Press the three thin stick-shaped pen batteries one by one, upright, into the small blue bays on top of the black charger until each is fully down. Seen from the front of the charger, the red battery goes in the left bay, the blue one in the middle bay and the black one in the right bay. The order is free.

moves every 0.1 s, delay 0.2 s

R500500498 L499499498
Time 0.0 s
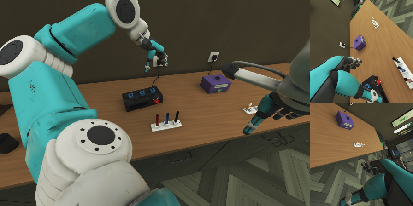C544 R544538278500600500583500556063t510492581i514569582m503570583r492570580l481569568e557505222 L499536330500600500417500444063t510508581i514431582m503430583r492430580l481431568e439521299

hold
Lr500507501l500501501
L500500498i501500500m501500500r500528496l501516505
R499499498 Li502500500r501542478l504536497
Lm501500500r502533465l505540479
Lr501514472l503525470
Lr500502487l501506477
Lr500500497l500500490
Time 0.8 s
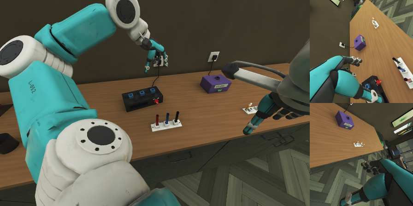C544 R544538278500600500583500556063t510492581i514569582m503570583r492570580l481569568e557505222 L499536330500600500417500444063t510508581i516431582m504430583r493474553l486473557e439521299

Lt500499500i500501500m500501500r500500496l500499496
L500505498501499499500t500493501i500507501m500511500l500500497
L500513497501498499500t500493501
L500525496502496498500t500494500i500506500m500505500
L500538495504495496500t500496500i500504500m500502500
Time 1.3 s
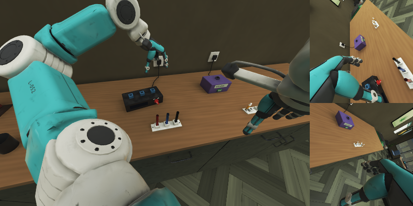C544 R544538278500600500583500556063t510492581i514569582m503570583r492570580l481569568e557505222 L499538330501600500418501443058t510504582i516435583m504437583r493474544l486474540e438521297

L500546494505494495500t500499500i500499500
L501550494505493495500t500484500i499507500m500509499
L501551494504493495500t500497500i500501500m500501500
L501551493504493495500t501483498i499509500m500507499r500500499
L501550493505493495500t500506500i500499500m500496501r500500501
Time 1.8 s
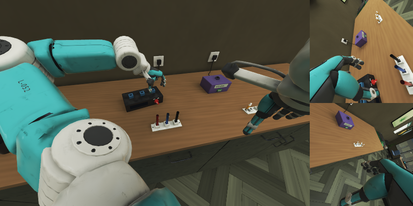C544 R544538278500600500583500556063t510492581i514569582m503570583r492570580l481569568e557505222 L499560329508599508425511435039t510492583i515442583m504445582r493474543l486474539e435520293

L502547494505493496500m500497500r500500501
L502538495504495496500
L501526496503497497500
L500515497502498499500
hold
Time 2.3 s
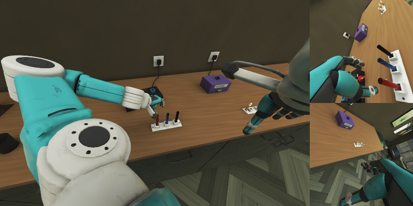C544 R544538278500600500583500556063t510492581i514569582m503570583r492570580l481569568e557505222 L501584326515598515433521428044t510496583i515442583m504442583r493474544l486474539e437530298

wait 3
L499499498
hold
L499499498
L499499498
hold
hold
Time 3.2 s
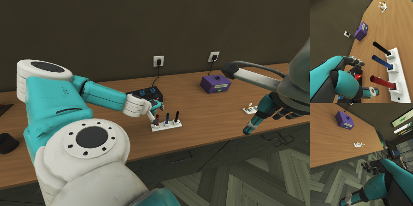C544 R544538278500600500583500556063t510492581i514569582m503570583r492570580l481569568e557505222 L500587326515597517434522428045t510497583i515442583m504442583r493474544l486474539e437530298

L499509499t500495499i500506499m500507500
L499519499t500490499i500511499m500512500
L500525499t500490500i500511500m500512500
L500527499t500488500i500512500m500512500
L500525498t500489500i500511500m500510500
L500521498t500490500i500505500m500505500
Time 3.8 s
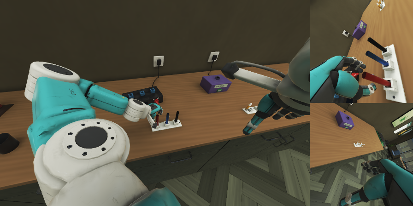C544 R544538278500600500583500556063t510492581i514569582m503570583r492570580l481569568e557505222 L500595326515598517434522428024t510488582i515453583m504454583r493474544l486474539e441534302

L499515498t500497500i500504500m500503500
L499509498i500501499m500502499
Lt501496498i500503499m500504498r500500498
L500499499m500503499l501500498
L500493499t501494498i499504499m500503499
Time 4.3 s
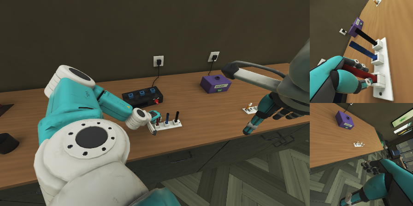C544 R544538278500600500583500556063t510492581i514569582m503570583r492570580l481569568e557505222 L500604326515597517434522428009t510480582i516460583m504461583r493474544l486474539e444537305

L500485499r500500498
L499477499
L497473500l500499499
L490470508500498500500
L483470518500496500500e485487484
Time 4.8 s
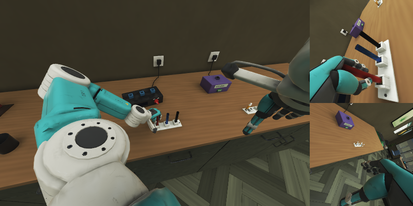C544 R544538278500600500583500556063t510492581i514569582m503570583r492570580l481569568e557505222 L500597326515598517434522428008t510479582i515461582m504461583r493474541l486474537e440534301

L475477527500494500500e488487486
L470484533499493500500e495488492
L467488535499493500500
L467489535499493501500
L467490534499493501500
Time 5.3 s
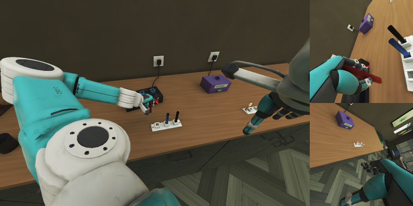C544 R544538278500600500583500556063t510492581i514569582m503570583r492570580l481569568e557505222 L489585340513598517441521422008t510479582i515461582m504462583r493474541l486473536e435526295

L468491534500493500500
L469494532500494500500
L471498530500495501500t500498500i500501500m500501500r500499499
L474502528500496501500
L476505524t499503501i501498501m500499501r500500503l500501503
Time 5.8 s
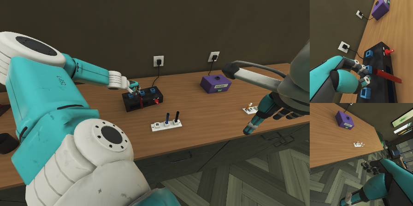C544 R544538278500600500583500556063t510492581i514569582m503570583r492570580l481569568e557505222 L472581359510598517451520415000t511474580i515464582m504464582r493474541l486473536e443518300

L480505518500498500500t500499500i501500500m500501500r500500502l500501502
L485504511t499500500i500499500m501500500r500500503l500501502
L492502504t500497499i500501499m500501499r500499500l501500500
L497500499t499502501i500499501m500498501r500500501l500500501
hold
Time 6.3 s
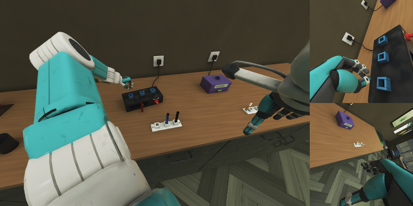C544 R544538278500600500583500556063t510492581i514569582m503570583r492570580l481569568e557505222 L462583370509598517454519414001t510474581i515464582m504464582r493473543l486474539e449522306

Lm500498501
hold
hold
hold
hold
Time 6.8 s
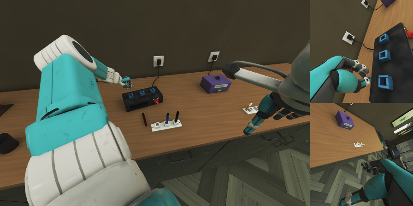C544 R544538278500600500583500556063t510492581i514569582m503570583r492570580l481569568e557505222 L462583371509598517454519414004t510476582i516463583m504462583r493473544l486474539e449522306

L502501493500503500500t500509500i500490500m500490500
L506503488499506501500t500510500
L510506481499510502500
L513510476498513503500
L515512472497515503500
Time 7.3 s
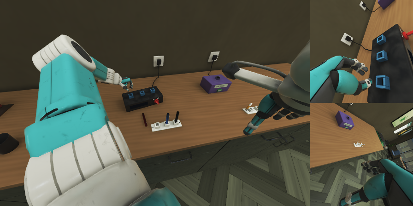C544 R544538278500600500583500556063t510492581i514569582m503570583r492570580l481569568e557505222 L463584368509598516448518416020t510484582i516454583m504454583r493473544l486474539e449521305

L517513471497516503500i500499500
L517513471498517503500
L517513471498517503500
L516513470497517503500
L516513470497517503500
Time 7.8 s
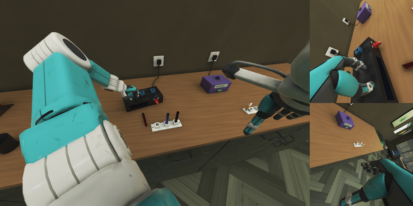C544 R544538278500600500583500556063t510492581i514569582m503570583r492570580l481569568e557505222 L472591354507599509426511434024t510486582i516452583m504452583r493473544l486474539e447521304

L517513471497517503500
L517513472497517503500
L516513473498516503500
L514512475498514503500
L510511480498510502500
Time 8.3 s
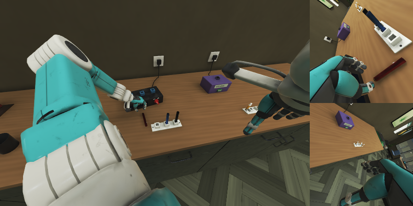C544 R544538278500600500583500556063t510492581i514569582m503570583r492570580l481569568e557505222 L481599340502600502408503460024t510486582i516452583m504452583r493473544l486474539e448523305

L505509486499506501500
L502504492500503500500
hold
hold
L499499498500500500500
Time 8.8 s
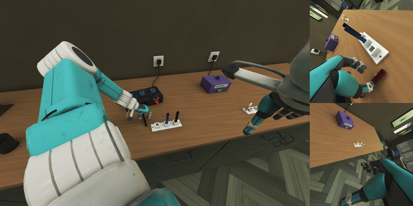C544 R544538278500600500583500556063t510492581i514569582m503570583r492570580l481569568e557505222 L485604333500600500404500473024t510486582i516452583m504452583r493473544l486474539e448525306

hold
L499503498
L500510498
L500515498500499500500
L499516498
L499515497
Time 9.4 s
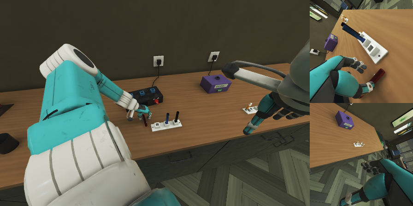C544 R544538278500600500583500556063t510492581i514569582m503570583r492570580l481569568e557505222 L485607333500600500404500473024t510486582i516452583m504452583r493473544l486474539e448529307

L499513497
L499509497
L499504497
hold
hold
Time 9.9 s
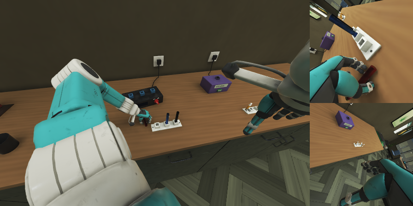C544 R544538278500600500583500556063t510492581i514569582m503570583r492570580l481569568e557505222 L485614333500600500404500472024t510486582i516452583m504453583r493473544l486474539e448535307

hold
Lt500489500i500505500m500505500
hold
Lt500494500i500506500m500505500
Lt501493499i500506500m500505500
Lt501497499i500503500m500502500
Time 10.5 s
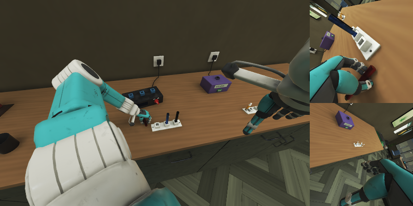C544 R544538278500600500583500556063t510492581i514569582m503570583r492570580l481569568e557505222 L485613333500600500404500472014t509481583i516457583m504457583r493473544l486474539e449535308

Lt501494498i500501499r500500499l501500499
Lm500501499
Lt501494499
Li500502500r500500499
hold
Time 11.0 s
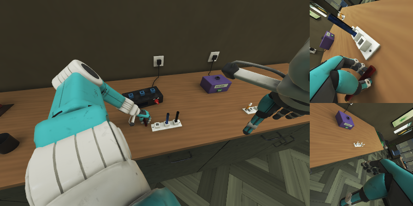C544 R544538278500600500583500556063t510492581i514569582m503570583r492570580l481569568e557505222 L485614333500600500404500472011t510480582i516459582m504459582r493473543l486474538e448535308

hold
hold
L499497497
L499491497
L500485498
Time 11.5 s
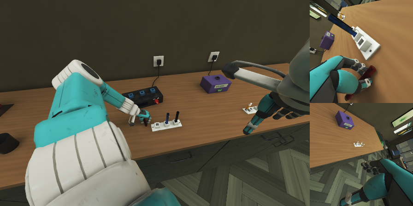C544 R544538278500600500583500556063t510492581i514569582m503570583r492570580l481569568e557505222 L485613333500600500404500472010t510479582i516459583m504459583r493473542l486474538e448534307

L499482498
L499482497
L499482497
L499483497
L499485498
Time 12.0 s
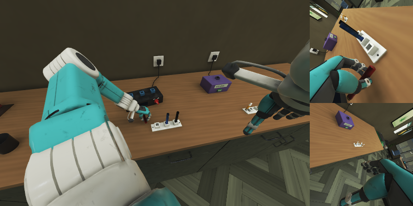C544 R544538278500600500583500556063t510492581i514569582m503570583r492570580l481569568e557505222 L485605333500600500404500472010t510479582i516459583m504459583r493473542l486474538e449526307

L499487498
L499489497
L500490497
L500491498
L499493498
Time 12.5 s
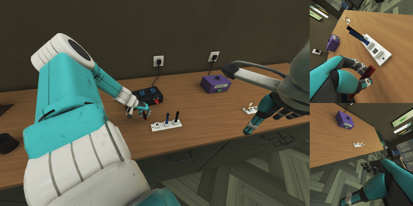C544 R544538278500600500583500556063t510492581i514569582m503570583r492570580l481569568e557505222 L485599333500600500404500472010t510479582i516459583m504459583r493473542l486474538e449520306

hold
hold
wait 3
L500499497
hold
hold
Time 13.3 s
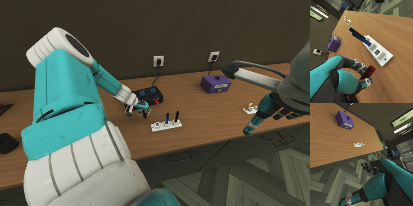C544 R544538278500600500583500556063t510492581i514569582m503570583r492570580l481569568e557505222 L485597333500600500404500472010t510479582i516459583m504459583r493473542l486474538e449519305

Lt499496499
hold
hold
L499500498
Lt501496499i499501499
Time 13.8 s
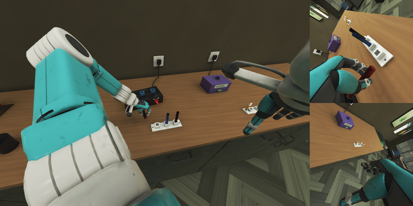C544 R544538278500600500583500556063t510492581i514569582m503570583r492570580l481569568e557505222 L485597333500600500404500472010t509479582i516459583m504459583r493473542l486474538e449519305

Lm500501500
hold
Lm500502499
Lt501497500
Li500501500
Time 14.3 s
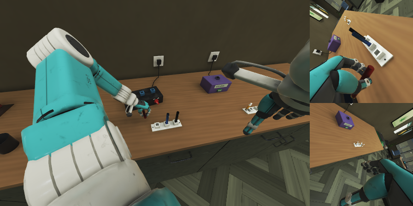C544 R544538278500600500583500556063t510492581i514569582m503570583r492570580l481569568e557505222 L485597333500600500404500472010t509479582i515459582m504458583r493473542l486474538e449519305

hold
L499498497t499498499
L499490497m500501500
L500481498
L500471498
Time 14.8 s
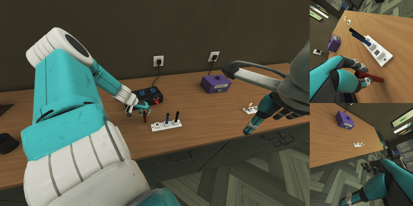C544 R544538278500600500583500556063t510492581i514569582m503570583r492570580l481569568e557505222 L485596332500600500404500472009t510478582i515460582m504458583r493473542l486474538e449518305

L499465498m500502499
L499468498t500498500
L499477498
L498487500502497501500
L495494504504494502500
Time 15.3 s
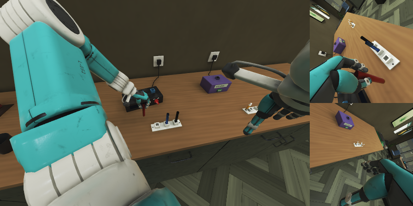C544 R544538278500600500583500556063t510492581i514569582m503570583r492570580l481569568e557505222 L484581333500600500404500472009t509478582i515460582m504458583r493473542l486474538e452505300

L492496507506491502500
L490496510509488503500
L489496511510486504500
L488495512511485504500
L488495512511485505500
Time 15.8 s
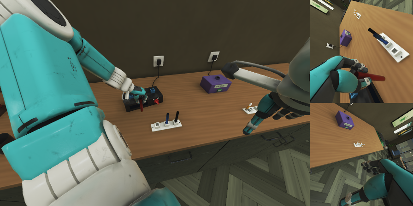C544 R544538278500600500583500556063t510492581i514569582m503570583r492570580l481569568e557505222 L480579338494599512411500455009t509478582i515460582m504458583r493473542l486474538e449504297

L488496513511485505500
L488496513511485504500
L488496513511485504500
L488496512511485504500
L488495512511484504500
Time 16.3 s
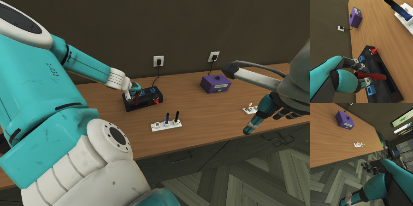C544 R544538278500600500583500556063t510492581i514569582m503570583r492570580l481569568e557505222 L474577346481594528426505433009t509478582i515460582m504458583r493473542l486474538e440510294

L489495513510484504500
L488496514510485504500
L487496516509486502500
L487496517506488498500
L489498515500493493500
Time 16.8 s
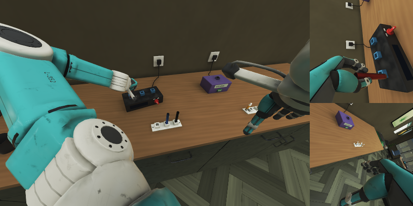C544 R544538278500600500583500556063t510492581i514569582m503570583r492570580l481569568e557505222 L467575355466586537447515416009t509478583i515460582m504458583r493473542l486474538e438517295

L491500511495499489500
L493500510494503487500
L494499509494503486500
L494500509493503486500
L493500510493503486500
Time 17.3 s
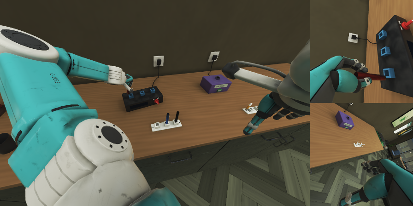C544 R544538278500600500583500556063t510492581i514569582m503570583r492570580l481569568e557505222 L463575362482594530453518413009t509478583i515460582m504458583r493473542l486474538e439516296

L493499510494502487500
L495499509495502487500
L497500506496502489500
L497500502496502493500
L498500499498501496500
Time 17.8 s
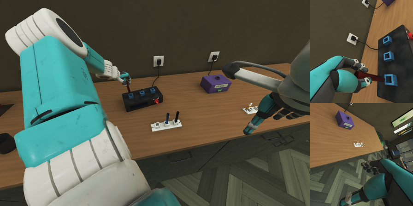C544 R544538278500600500583500556063t510492581i514569582m503570583r492570580l481569568e557505222 L461575368506598519454520413009t509478583i515460582m504458583r493473542l486474538e451513304

L499500498
L500499498500500500500
hold
L500499497
Lt500496499i500501500m500503499
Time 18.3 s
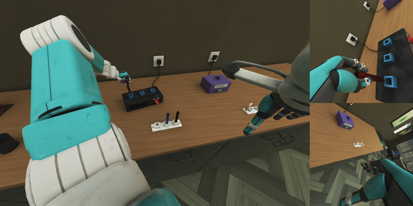C544 R544538278500600500583500556063t510492581i514569582m503570583r492570580l481569568e557505222 L461575369509598517454519413009t509478583i515460582m504458583r493473542l486474538e452514305

L500501496t500495499i500502500m500504499l500499499
L501502494m500505498r500500499
L502503494t500495498
L502503494i500502499m500505498r500500499l500500499
L501503496r500499499
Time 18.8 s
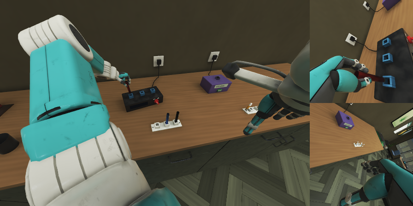C544 R544538278500600500583500556063t510492581i514569582m503570583r492570580l481569568e557505222 L461576367509598517454519413008t510477582i515461582m504459583r494473541l486473537e451514304

L500503497t500494499
L500503497
L500504497
L499504497
L499504498
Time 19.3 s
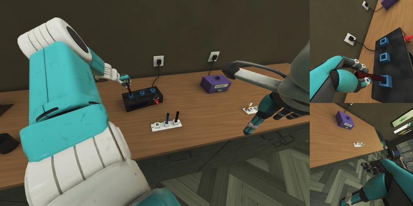C544 R544538278500600500583500556063t510492581i514569582m503570583r492570580l481569568e557505222 L462579367509598517454519413007t510477583i515462582m505459583r494473540l486474537e450515304

L500503498
hold
Lt500494498i500499501m499503500
hold
Li500501500m500504499
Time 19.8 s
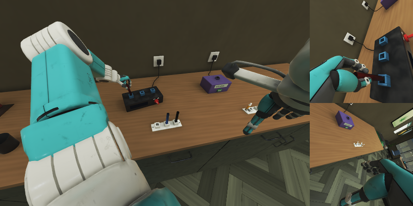C544 R544538278500600500583500556063t510492581i514569582m503570583r492570580l481569568e557505222 L462580367509598517454519413007t510477583i515462582m504459582r494473540l486474537e450516305

L500498497
L500496497
L499496497
L498496497
L498496496
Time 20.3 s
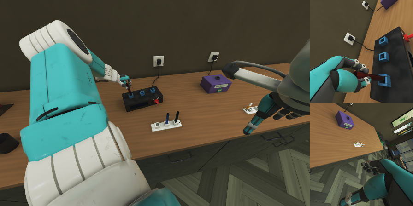C544 R544538278500600500583500556063t510492581i514569582m503570583r492570580l481569568e557505222 L462579367509598517454519413007t510477582i516462582m505458583r494473540l486474537e450516304

hold
hold
Li500499500m499506497
L500500498
L499500499
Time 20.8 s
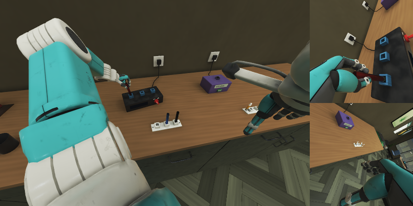C544 R544538278500600500583500556063t510492581i514569582m503570583r492570580l481569568e557505222 L461578367509598517454519413007t510477582i516462582m504458583r494473540l486474537e450515304

L499500500i500501500m500504499
hold
L500500498
L500501498m500506498
L499503498
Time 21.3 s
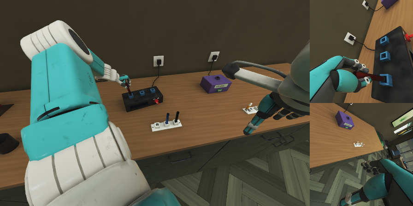C544 R544538278500600500583500556063t510492581i514569582m503570583r492570580l481569568e557505222 L461579368509598517454519413007t510477582i516462582m504458583r494473540l486474537e450516305

L499504497
L500505497
hold
hold
hold
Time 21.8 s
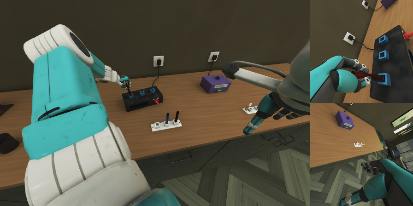C544 R544538278500600500583500556063t510492581i514569582m503570583r492570580l481569568e557505222 L461581368509598517454519413006t510477582i516462582m504459583r494473540l486474537e450518305

hold
L501503500
L503504502501500499500
L504505504502500499500
L504504504502500499500
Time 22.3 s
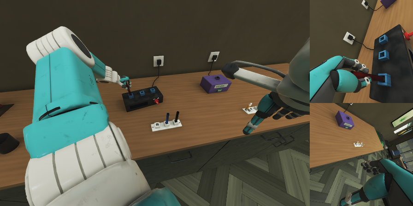C544 R544538278500600500583500556063t510492581i514569582m503570583r492570580l481569568e557505222 L461582369509598517454520413006t510477582i516462582m504459583r494473540l486474537e450519306

L502503501
hold
hold
L500505498
L501509498
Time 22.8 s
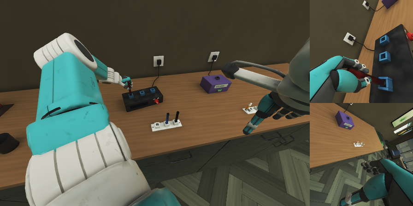C544 R544538278500600500583500556063t510492581i514569582m503570583r492570580l481569568e557505222 L463583370510598519454522414007t510477582i516463582m504459583r494473540l486474537e450521307

L501510498
L500509498
L499509497
L499510497
L499514498
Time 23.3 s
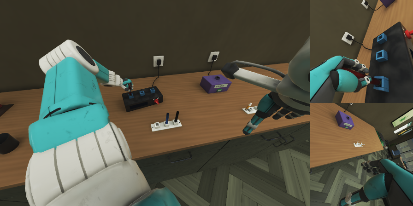C544 R544538278500600500583500556063t510492581i514569582m503570583r492570580l481569568e557505223 L463586371510598519454522414005t511476582i516463582m504460583r494473540l486474537e449525308

L499516500
L499516500
L499515499
L499512499
Lt499495499m500502499
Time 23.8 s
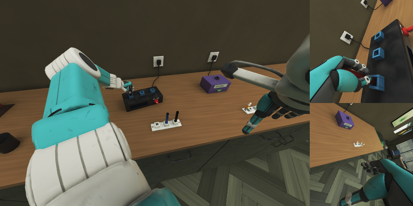C544 R544538279500600500583500556063t510492581i514569582m503570583r492570580l481569568e557505224 L463590371510598520454522414004t511476582i516463582m504460583r494473540l486474537e449529309

hold
hold
L498509499500500499500
hold
L497510498500500498500
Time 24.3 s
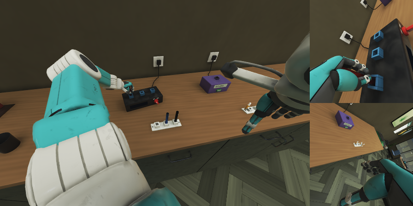C544 R544538279500600500583500556063t510492581i514569582m503570583r492570580l481569568e557505224 L463591372510597520454523414003t512474582i516463582m504460583r494473540l486474537e449529309

L497509498500500498500t498497499
L497510499500500498500i500499500
L497510499500500498500t498498499m500502499
L497510498500500498500
L497510499500500498500t498496499i500501500
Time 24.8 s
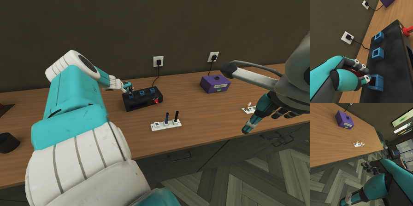C544 R544538279500600500583500556063t510492581i514569582m503570583r492570580l481569568e556505224 L462590372513597522455525414004t512474582i516462582m504460583r494473540l486474537e448530309

L497510499500500498500
L497510499500500498500
L498510499500500498500t498496498
L498510499500500498500t498498499i500499500
hold
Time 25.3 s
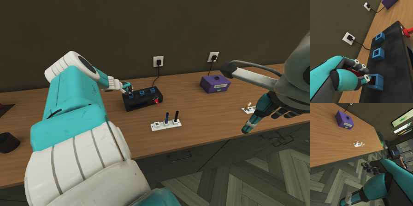C544 R544538279500600500583500556063t510492581i514569582m503570583r492570580l481569568e556505224 L462590372515596523455528415003t512474582i516463582m504459583r494472540l486474537e448530309

Lt498497499
L498510499499500499500
Li500501500
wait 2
L499510499500500500500
L499510499500500501500
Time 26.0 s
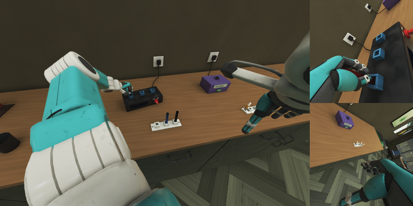C544 R544538279500600500583500556063t510492581i514569582m503570583r492570580l481569568e556505224 L462590371517596524456529415003t512474582i516463582m504459583r494472540l486474537e448530309

L499510499500500501500
L500510499500500501500
L500510499500500501500
L499510499500500502500
L499510499
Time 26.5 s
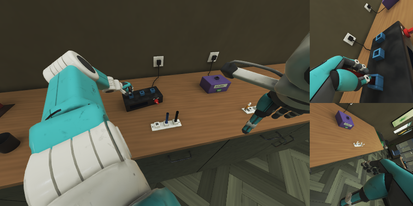C544 R544538279500600500583500556063t510492581i514569582m503570583r492570580l481569568e557505224 L463590371514596525455529416003t512474582i516463582m504459583r494472540l486474537e448530308

L499510498500500501500
L499510498501500501500
L499510499500500501500
L499510500500500501500
hold
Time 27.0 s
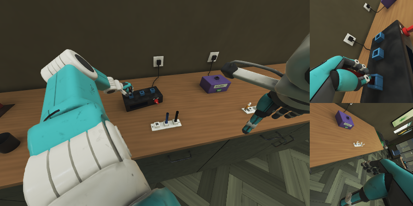C544 R544538279500600500583500556063t510492581i514569582m503570583r492570580l481569568e557505224 L463590371512596527454530416003t512474582i516463582m505459583r494472540l486474537e447529308

L499510499499500500500
hold
hold
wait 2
Le496509498
hold
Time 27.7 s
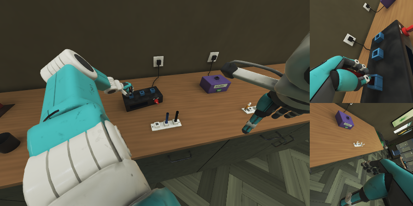C544 R544538279500600500583500556063t510492581i514569582m503570583r492570580l481569568e557505224 L463591371511595527454530416003t512474582i516463582m504459583r494472540l486474537e447529308

hold
Le496511499
hold
L499509501
L499507501t498502500i500496501m500500499
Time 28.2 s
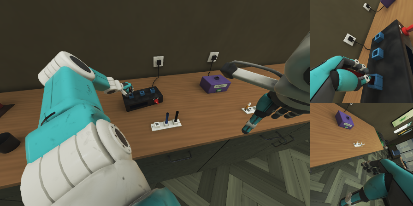C544 R544537279500600500583500556063t510492581i514569582m503570583r492570580l481569568e556505224 L463590371512595528454530416003t512473582i516463582m505459583r494472540l486474537e444530306

L499504501t498513501i500487501m500491500r500500501l500500501e498504499
L499501500t498521500i500481500m500484500l500501502
L499496500t499520500i500483500m500484500r500500501
L499489499m499488499r500500502
L499482497m500495500l500500501
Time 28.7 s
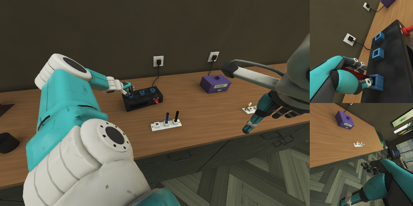C544 R544538278500600500583500556063t510492581i514569582m503570583r492570580l481569568e557505223 L463590370511596527454529416031t510488583i516448583m505447583r494473541l486474538e444530305

L500471496m500499500
L501461495r500501501
L512467488500499500500m500501500
L525481478499498500500
L533496471498498500500
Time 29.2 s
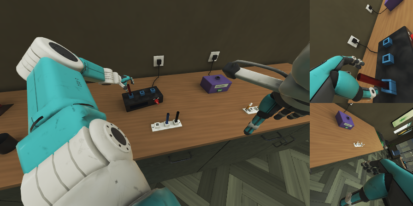C544 R544537278500600500583500556063t510492581i514569582m503570583r492570580l481569568e557505222 L463576369511596526454529416046t510497582i516441583m504440583r494473544l486474539e443518301

L536506467498498500500e482518490
L539511466499498500500e489522497
L540511467499497500500
L540511467499497500500
L539511467499497500500
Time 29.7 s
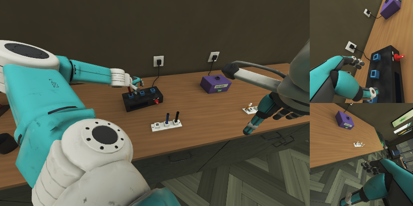C544 R544538278500600500583500556063t510492581i514569582m503570583r492570580l481569568e558505222 L482577354510596524458526413046t510497582i516441583m504441583r494474544l486474539e436525297

L538511467499498500500
L537511467498498500500
L536511469498497500500
L534510471498497500500
L526508476
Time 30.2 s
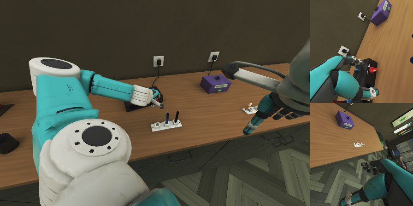C544 R544538278500600500583500556063t510492581i514569582m503570583r492570580l481569568e557505222 L502583337509597522462524410046t510497582i516441583m504441583r494474544l486474539e445534305

L517505483500499500500
L509502491500499500500
L503500496
hold
hold
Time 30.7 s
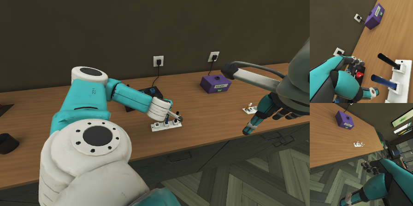C544 R543538278500600500583500556063t510492581i514569582m503570583r492570580l481569568e557505222 L513587328508597521465523409046t510497582i516441583m504441583r494474544l486474539e453539310

hold
hold
L500509498t500490500i500508500m500510500
L500519499t500488500i500510500m500512500
L499526499t500489500i500510500m500512500
L500527499t500489500i500513500m500512500
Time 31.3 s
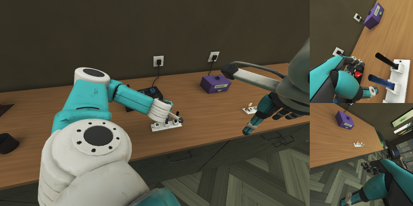C544 R544538278500600500583500556063t510492581i514569582m503570583r492570580l481569568e557505222 L513591328508597521465523409032t510490582i516448583m504449583r494474544l486474539e454541310

L500525498t500490500
L499522498t500496500i500508499
L499515498t500495500m500503500
L500508498t500496499i499504499m500503499r500500499
L500503499t500495498r500500498l500499499
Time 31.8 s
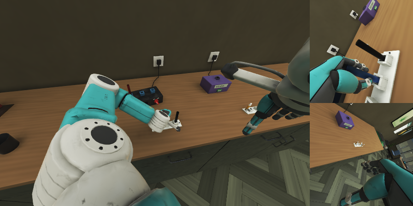C544 R544538278500600500583500556063t510492581i514569582m503570583r492570580l481569568e557505222 L513603328508597521465523409010t510480583i516461583m504460583r494474544l486474539e458546310

L499500499t501493498i499504499m499505498l501500498
L499493499r500500498l501500498
L499485499l500500498
L499477499t500494498
L498472500
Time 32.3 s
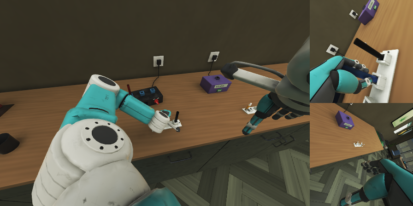C544 R544538278500600500583500556063t510492581i514569582m503570583r492570580l481569568e557505222 L512601328508597521465523409007t511479582i515462583m504461583r494474541l486474537e457545310

L492470509500498500500
L484471520499496501500
L477477530499494501500
L472484536499493500500
L470488539500493500500
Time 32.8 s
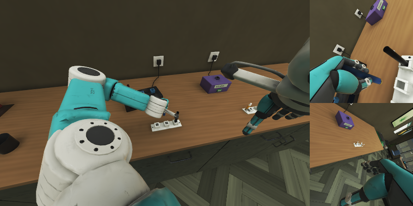C544 R544538278500600500583500556063t510492581i514569582m503570583r492570580l481569568e557505222 L507587337506598520470521407008t510479582i515462583m503461583r494474541l486474536e449536308

L471489539500493500500
L471489538499493500500
L471490537499494500500
L472493535500495500500t499494499m501503499r500499499
L474497533500495501500
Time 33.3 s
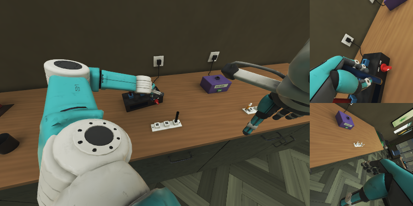C544 R544538278500600500583500556063t510492581i514569582m503570583r492570580l481569568e557505222 L491582358504598519481520404008t510479582i515462583m503461583r494474541l486474536e445532305

L477501531500496501500
L479504527500497500500
L483505520
L488503514
L494501506
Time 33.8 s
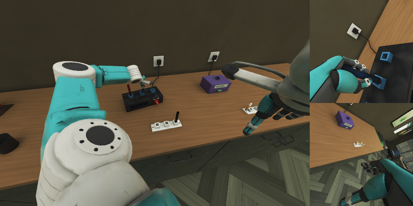C544 R544538278500600500583500556063t510492581i514569582m503570583r492570580l481569568e557505222 L480583375503598519487519403008t509479583i515463583m505461583r494473540l486474536e448535307

Lt500493498i500502500
L499499498500499500500
hold
hold
L501501497499500500500t500495498m499504498
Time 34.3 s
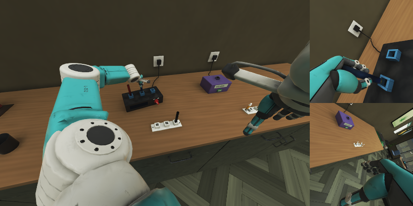C544 R544538278500600500583500556063t510492581i514569582m503570583r492570580l481569568e557505222 L478583377503598519488519403008t510479582i516462583m505460583r494473540l486474536e449536308

L502503497498500500500
L501503497i500501499r500500501
L500503497499500500500t501493498i500502499
L500503497
L500504498
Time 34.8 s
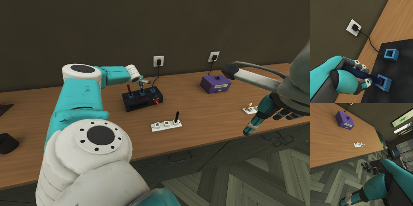C544 R544538278500600500583500556063t510492581i514569582m503570583r492570580l481569568e557505222 L479585377503599517488517402008t510479582i516463583m504461583r494473541l486474536e450536308

L500506498r500500499
L500508497
L500509498
L499511499
L499512499
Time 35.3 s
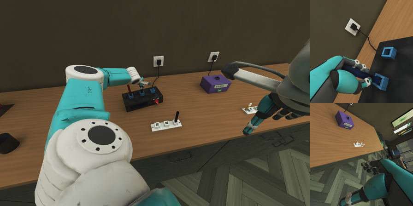C544 R544538278500600500583500556063t510492581i514569582m503570583r492570580l481569568e557505223 L479587377503599517488517402007t510478582i516463583m504460583r494473540l486474536e451538310

L500511499
L500510499
L499509499
L499508499
L500508499
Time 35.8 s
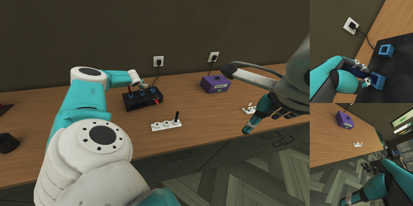C544 R544538278500600500583500556063t510492581i514569582m503570583r492570580l481569568e557505223 L479590378503599517488517402007t510478582i516463583m504460583r494473540l486474536e452539310

L500508499
L500509499i499503499
hold
hold
L500506500t500497499i499501499m500502499
L499503500t500501500i501500500m500501500
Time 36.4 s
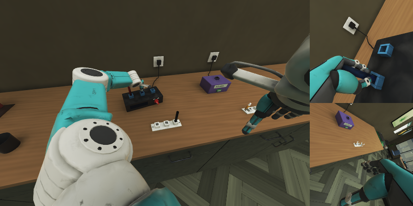C544 R544538279500600500583500556063t510492581i514569582m503570583r492570580l481569568e557505224 L479591378503598517488517402006t510478582i516463583m504460583r494473540l486474536e453540311

L499499500t500502500i500498500m500498500
L499495499t500504500i500496500m500496500
L500487498t500510500i500487500m500489500r500500501l500500501
L500479497t500519500i500480500m500483500r500501502
L500467496t500514500r500501503l500500502
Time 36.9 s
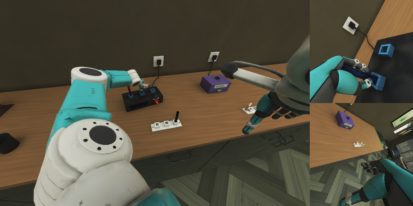C544 R544538278500600500583500556063t510492581i514569582m503570583r492570580l481569568e557505222 L479589377502599516488516402014t510482582i516460583m504457583r494473540l486474536e451538309

L502461494i499491500
L513470484501501500500l500500502
L525484473501502500500
L532497467501503500500
L534507464501503500500
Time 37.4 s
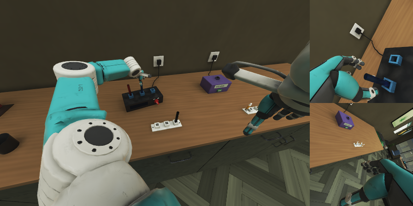C544 R544538278500600500583500556063t510492581i514569582m503570583r492570580l481569568e557505222 L483575373503599517487517402046t510497582i516441583m504441583r494474543l486474539e447533306

L535511462502503500500
L536512462
L536512463501503499500
L536511463501503499500
L536511463501503500500
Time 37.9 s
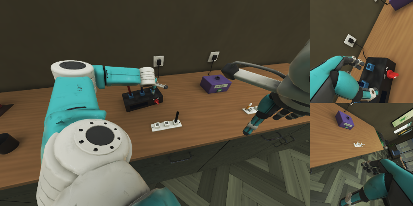C544 R544538278500600500583500556063t510492581i514569582m503570583r492570580l481569568e557505222 L501579355503598519483520403046t510497582i516441583m504441583r494474543l486474539e449535308

L535511463501503500500
L533510465501503500500
L530509468501502500500
L523507475e524514504
L515505483501501499500e517506503
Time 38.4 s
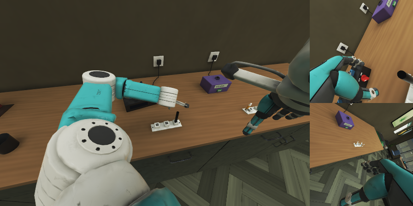C544 R544538278500600500583500556063t510492581i514569582m503570583r492570580l481569568e557505222 L519585336505598521477522405046t510497582i516441583m504441583r494474543l486474539e462545312

L507502491e509503501
hold
hold
hold
hold
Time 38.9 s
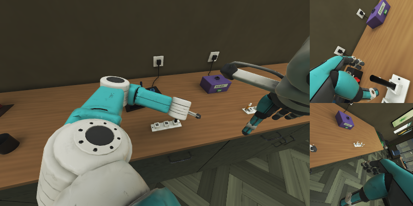C544 R543538278500600500583500556063t510492581i514569582m503570583r492570580l481569568e557505222 L525587330506597522477523406046t510497582i516441583m504441583r494474543l486474539e466547312

hold
L500508499t500487500i500511500m500512500
L500518499
L500525499t500488500i500510500m500512500
L500527499t500489500i500513500m500512500
L499526499t500490500i500507500m500506500
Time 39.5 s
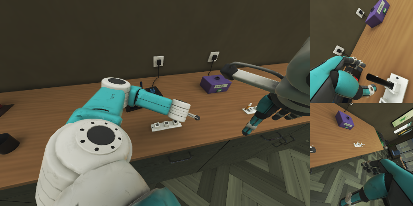C544 R543538278500600500583500556063t510492581i514569582m503570583r492570580l481569568e557505222 L525592331506597522477523405026t510487582i516451583m504452583r494474543l486474539e467550312

L499522498t500496500i500508499m500506499
L499515498t500499500i500503499m500502499
L500508498t501496498i499504499m500504498l501500499
L500503498t501494498m500503499r500500499l501500498
L500499499t501494498m500503499r500500498
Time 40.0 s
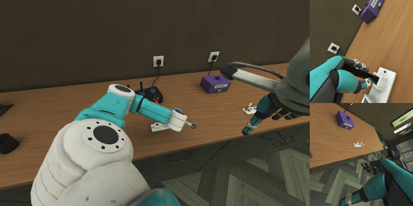C544 R543538278500600500583500556063t510492581i514569582m503570583r492570580l481569568e557505222 L525604331506597522477523405009t510480582i516461583m504460583r494474543l486474539e469554311

L499492499i500503499
L499484499l500500499
L499477499r500499499
L498472501
L492470511500499500500
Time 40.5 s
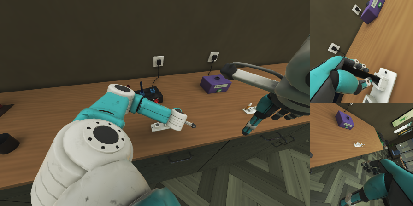C544 R543538278500600500583500556063t510492581i514569582m503570583r492570580l481569568e557505222 L525600331506597522477523405008t510479582i516461583m504460583r494474541l486474537e467552311

L485470523499498501500
L479477533499497501500
L475485539499497500500
L474488541499497500500
L474489541500497500500
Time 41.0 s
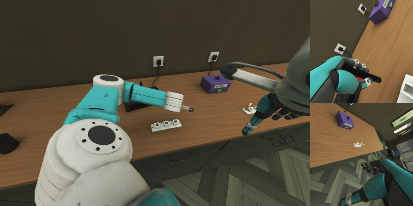C544 R543538278500600500583500556063t510492581i514569582m503570583r492570580l481569568e557505222 L518586343504598521479521404008t510479582i516461583m504461583r494473541l486474537e459543312

L475489541500497500500
L475490540499496500500
L475493538
L477497536500498500500
L479501533500498500500
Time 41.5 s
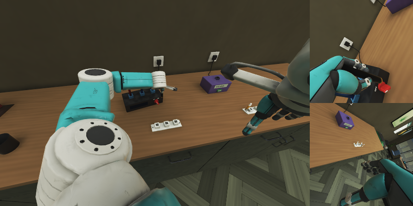C544 R544538278500600500583500556063t510492581i514569582m503570583r492570580l481569568e557505222 L505581365503598519485519403008t510479582i516461583m504460583r494473541l486474537e457540311

L481504529
L485504522
L489503515501499500500
L494501506
hold
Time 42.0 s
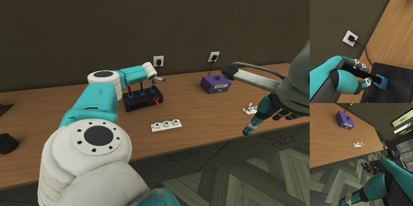C544 R544538278500600500583500556063t510492581i514569582m503570583r492570580l481569568e557505222 L496583382503598519487519403008t510479582i516461583m504460583r494473541l486474537e463543312

L499499497
Lt499494498
L499500497
L499502498499500501500
L499505498498500501500
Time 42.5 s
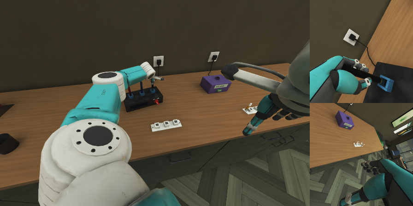C544 R544538278500600500583500556063t510492581i514569582m503570583r492570580l481569568e557505222 L495583383503598519488520403008t509478582i516461583m504460583r494473541l486474537e464544312

L499506497
L499505497
L499506497t501495499
L500507497
L500509497
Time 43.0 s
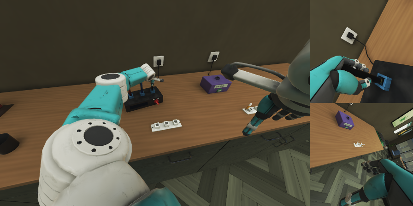C544 R544538278500600500583500556063t510492581i514569582m503570583r492570580l481569568e557505222 L494586384502598518488518402008t509478582i516462583m504460583r494473541l486474537e466545313

L500512498499500500500
L499512499
L499511499
L500510499
L500509499
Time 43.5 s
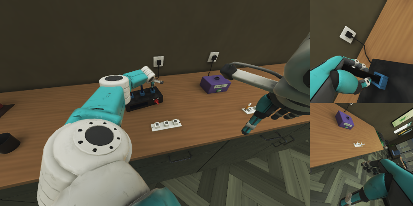C544 R544538278500600500583500556063t510492581i514569582m503570583r492570580l481569568e557505223 L494589384502598517488518402007t510478582i516461583m504460583r494473541l486474537e467546314

L499509499
L499509498
L499509498
L499509499
hold
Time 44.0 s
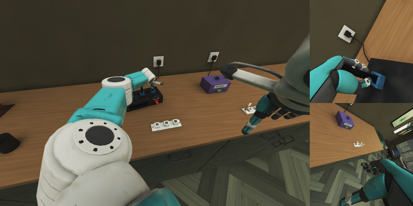C544 R544538278500600500583500556063t510492581i514569582m503570583r492570580l481569568e557505223 L494591384502598518488518402007t509478582i516461583m504460583r494473541l486474537e469547314

hold
hold
L499506499t501497499
L499503499t500499500i500501500m500501500
L499499499t500501500i500499500m500499500
L498494499t500503500i500497500m500497500
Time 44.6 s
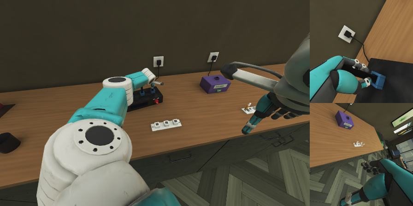C544 R544538279500600500583500556063t510492581i514569582m503570583r492570580l481569568e557505224 L495591385502598518488518402008t509478582i516461583m504460583r494473541l486474537e469547314

L498487498t500505500i500494500m500494500
L499478497t500517500i500483500m500484500r500500501l500500501
L500467495t500517500i500483500m500484500
L500458494t501511500
L499456486i499495500r500500501l500500501
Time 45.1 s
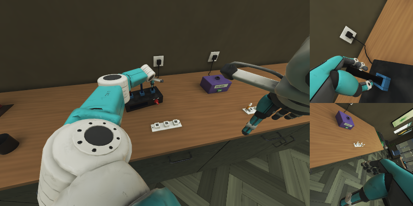C544 R543538278500600500583500556063t510492581i514569582m503570583r492570580l481569568e557505221 L494584384502599517488517402031t509490582i516450583m504449583r494473541l486474537e465543312

L497460477l500500501
L495472466r500500501l500500501
L495484459r500500502l500500501
L497491464
L498495474
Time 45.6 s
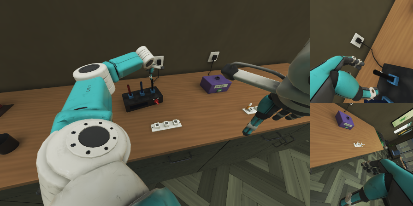C544 R544538278500600500583500556063t510492581i514569582m503570583r492570580l481569568e557505222 L493566373502599517488517402046t510497582i516441583m504441583r494473542l486474539e451534309

L499498486
hold
hold
hold
L500499498
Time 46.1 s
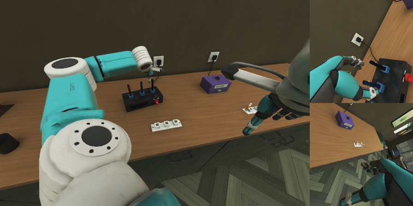C544 R544538278500600500583500556063t510492581i514569582m503570583r492570580l481569568e557505222 L492564365502599517488517402046t510497582i515441583m504441583r494473544l486474539e447532306

hold
hold
hold
hold
hold
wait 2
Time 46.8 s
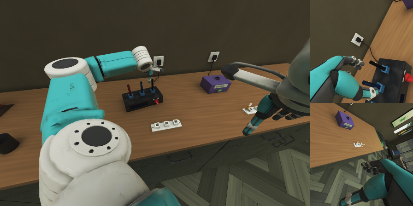C544 R544538278500600500583500556063t510492581i514569582m503570583r492570580l481569568e557505222 L492564365502599517488517402046t510497582i515441583m504441583r494473544l486474539e447532306

hold
hold
hold
hold
hold
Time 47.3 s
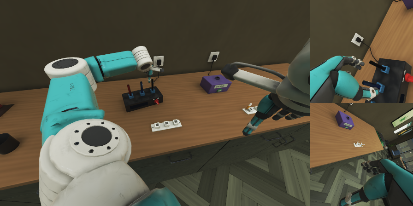C544 R544538278500600500583500556063t510492581i514569582m503570583r492570580l481569568e557505222 L492564365502599517488517402046t510497582i515441583m504441583r494473544l486474539e447532306

done
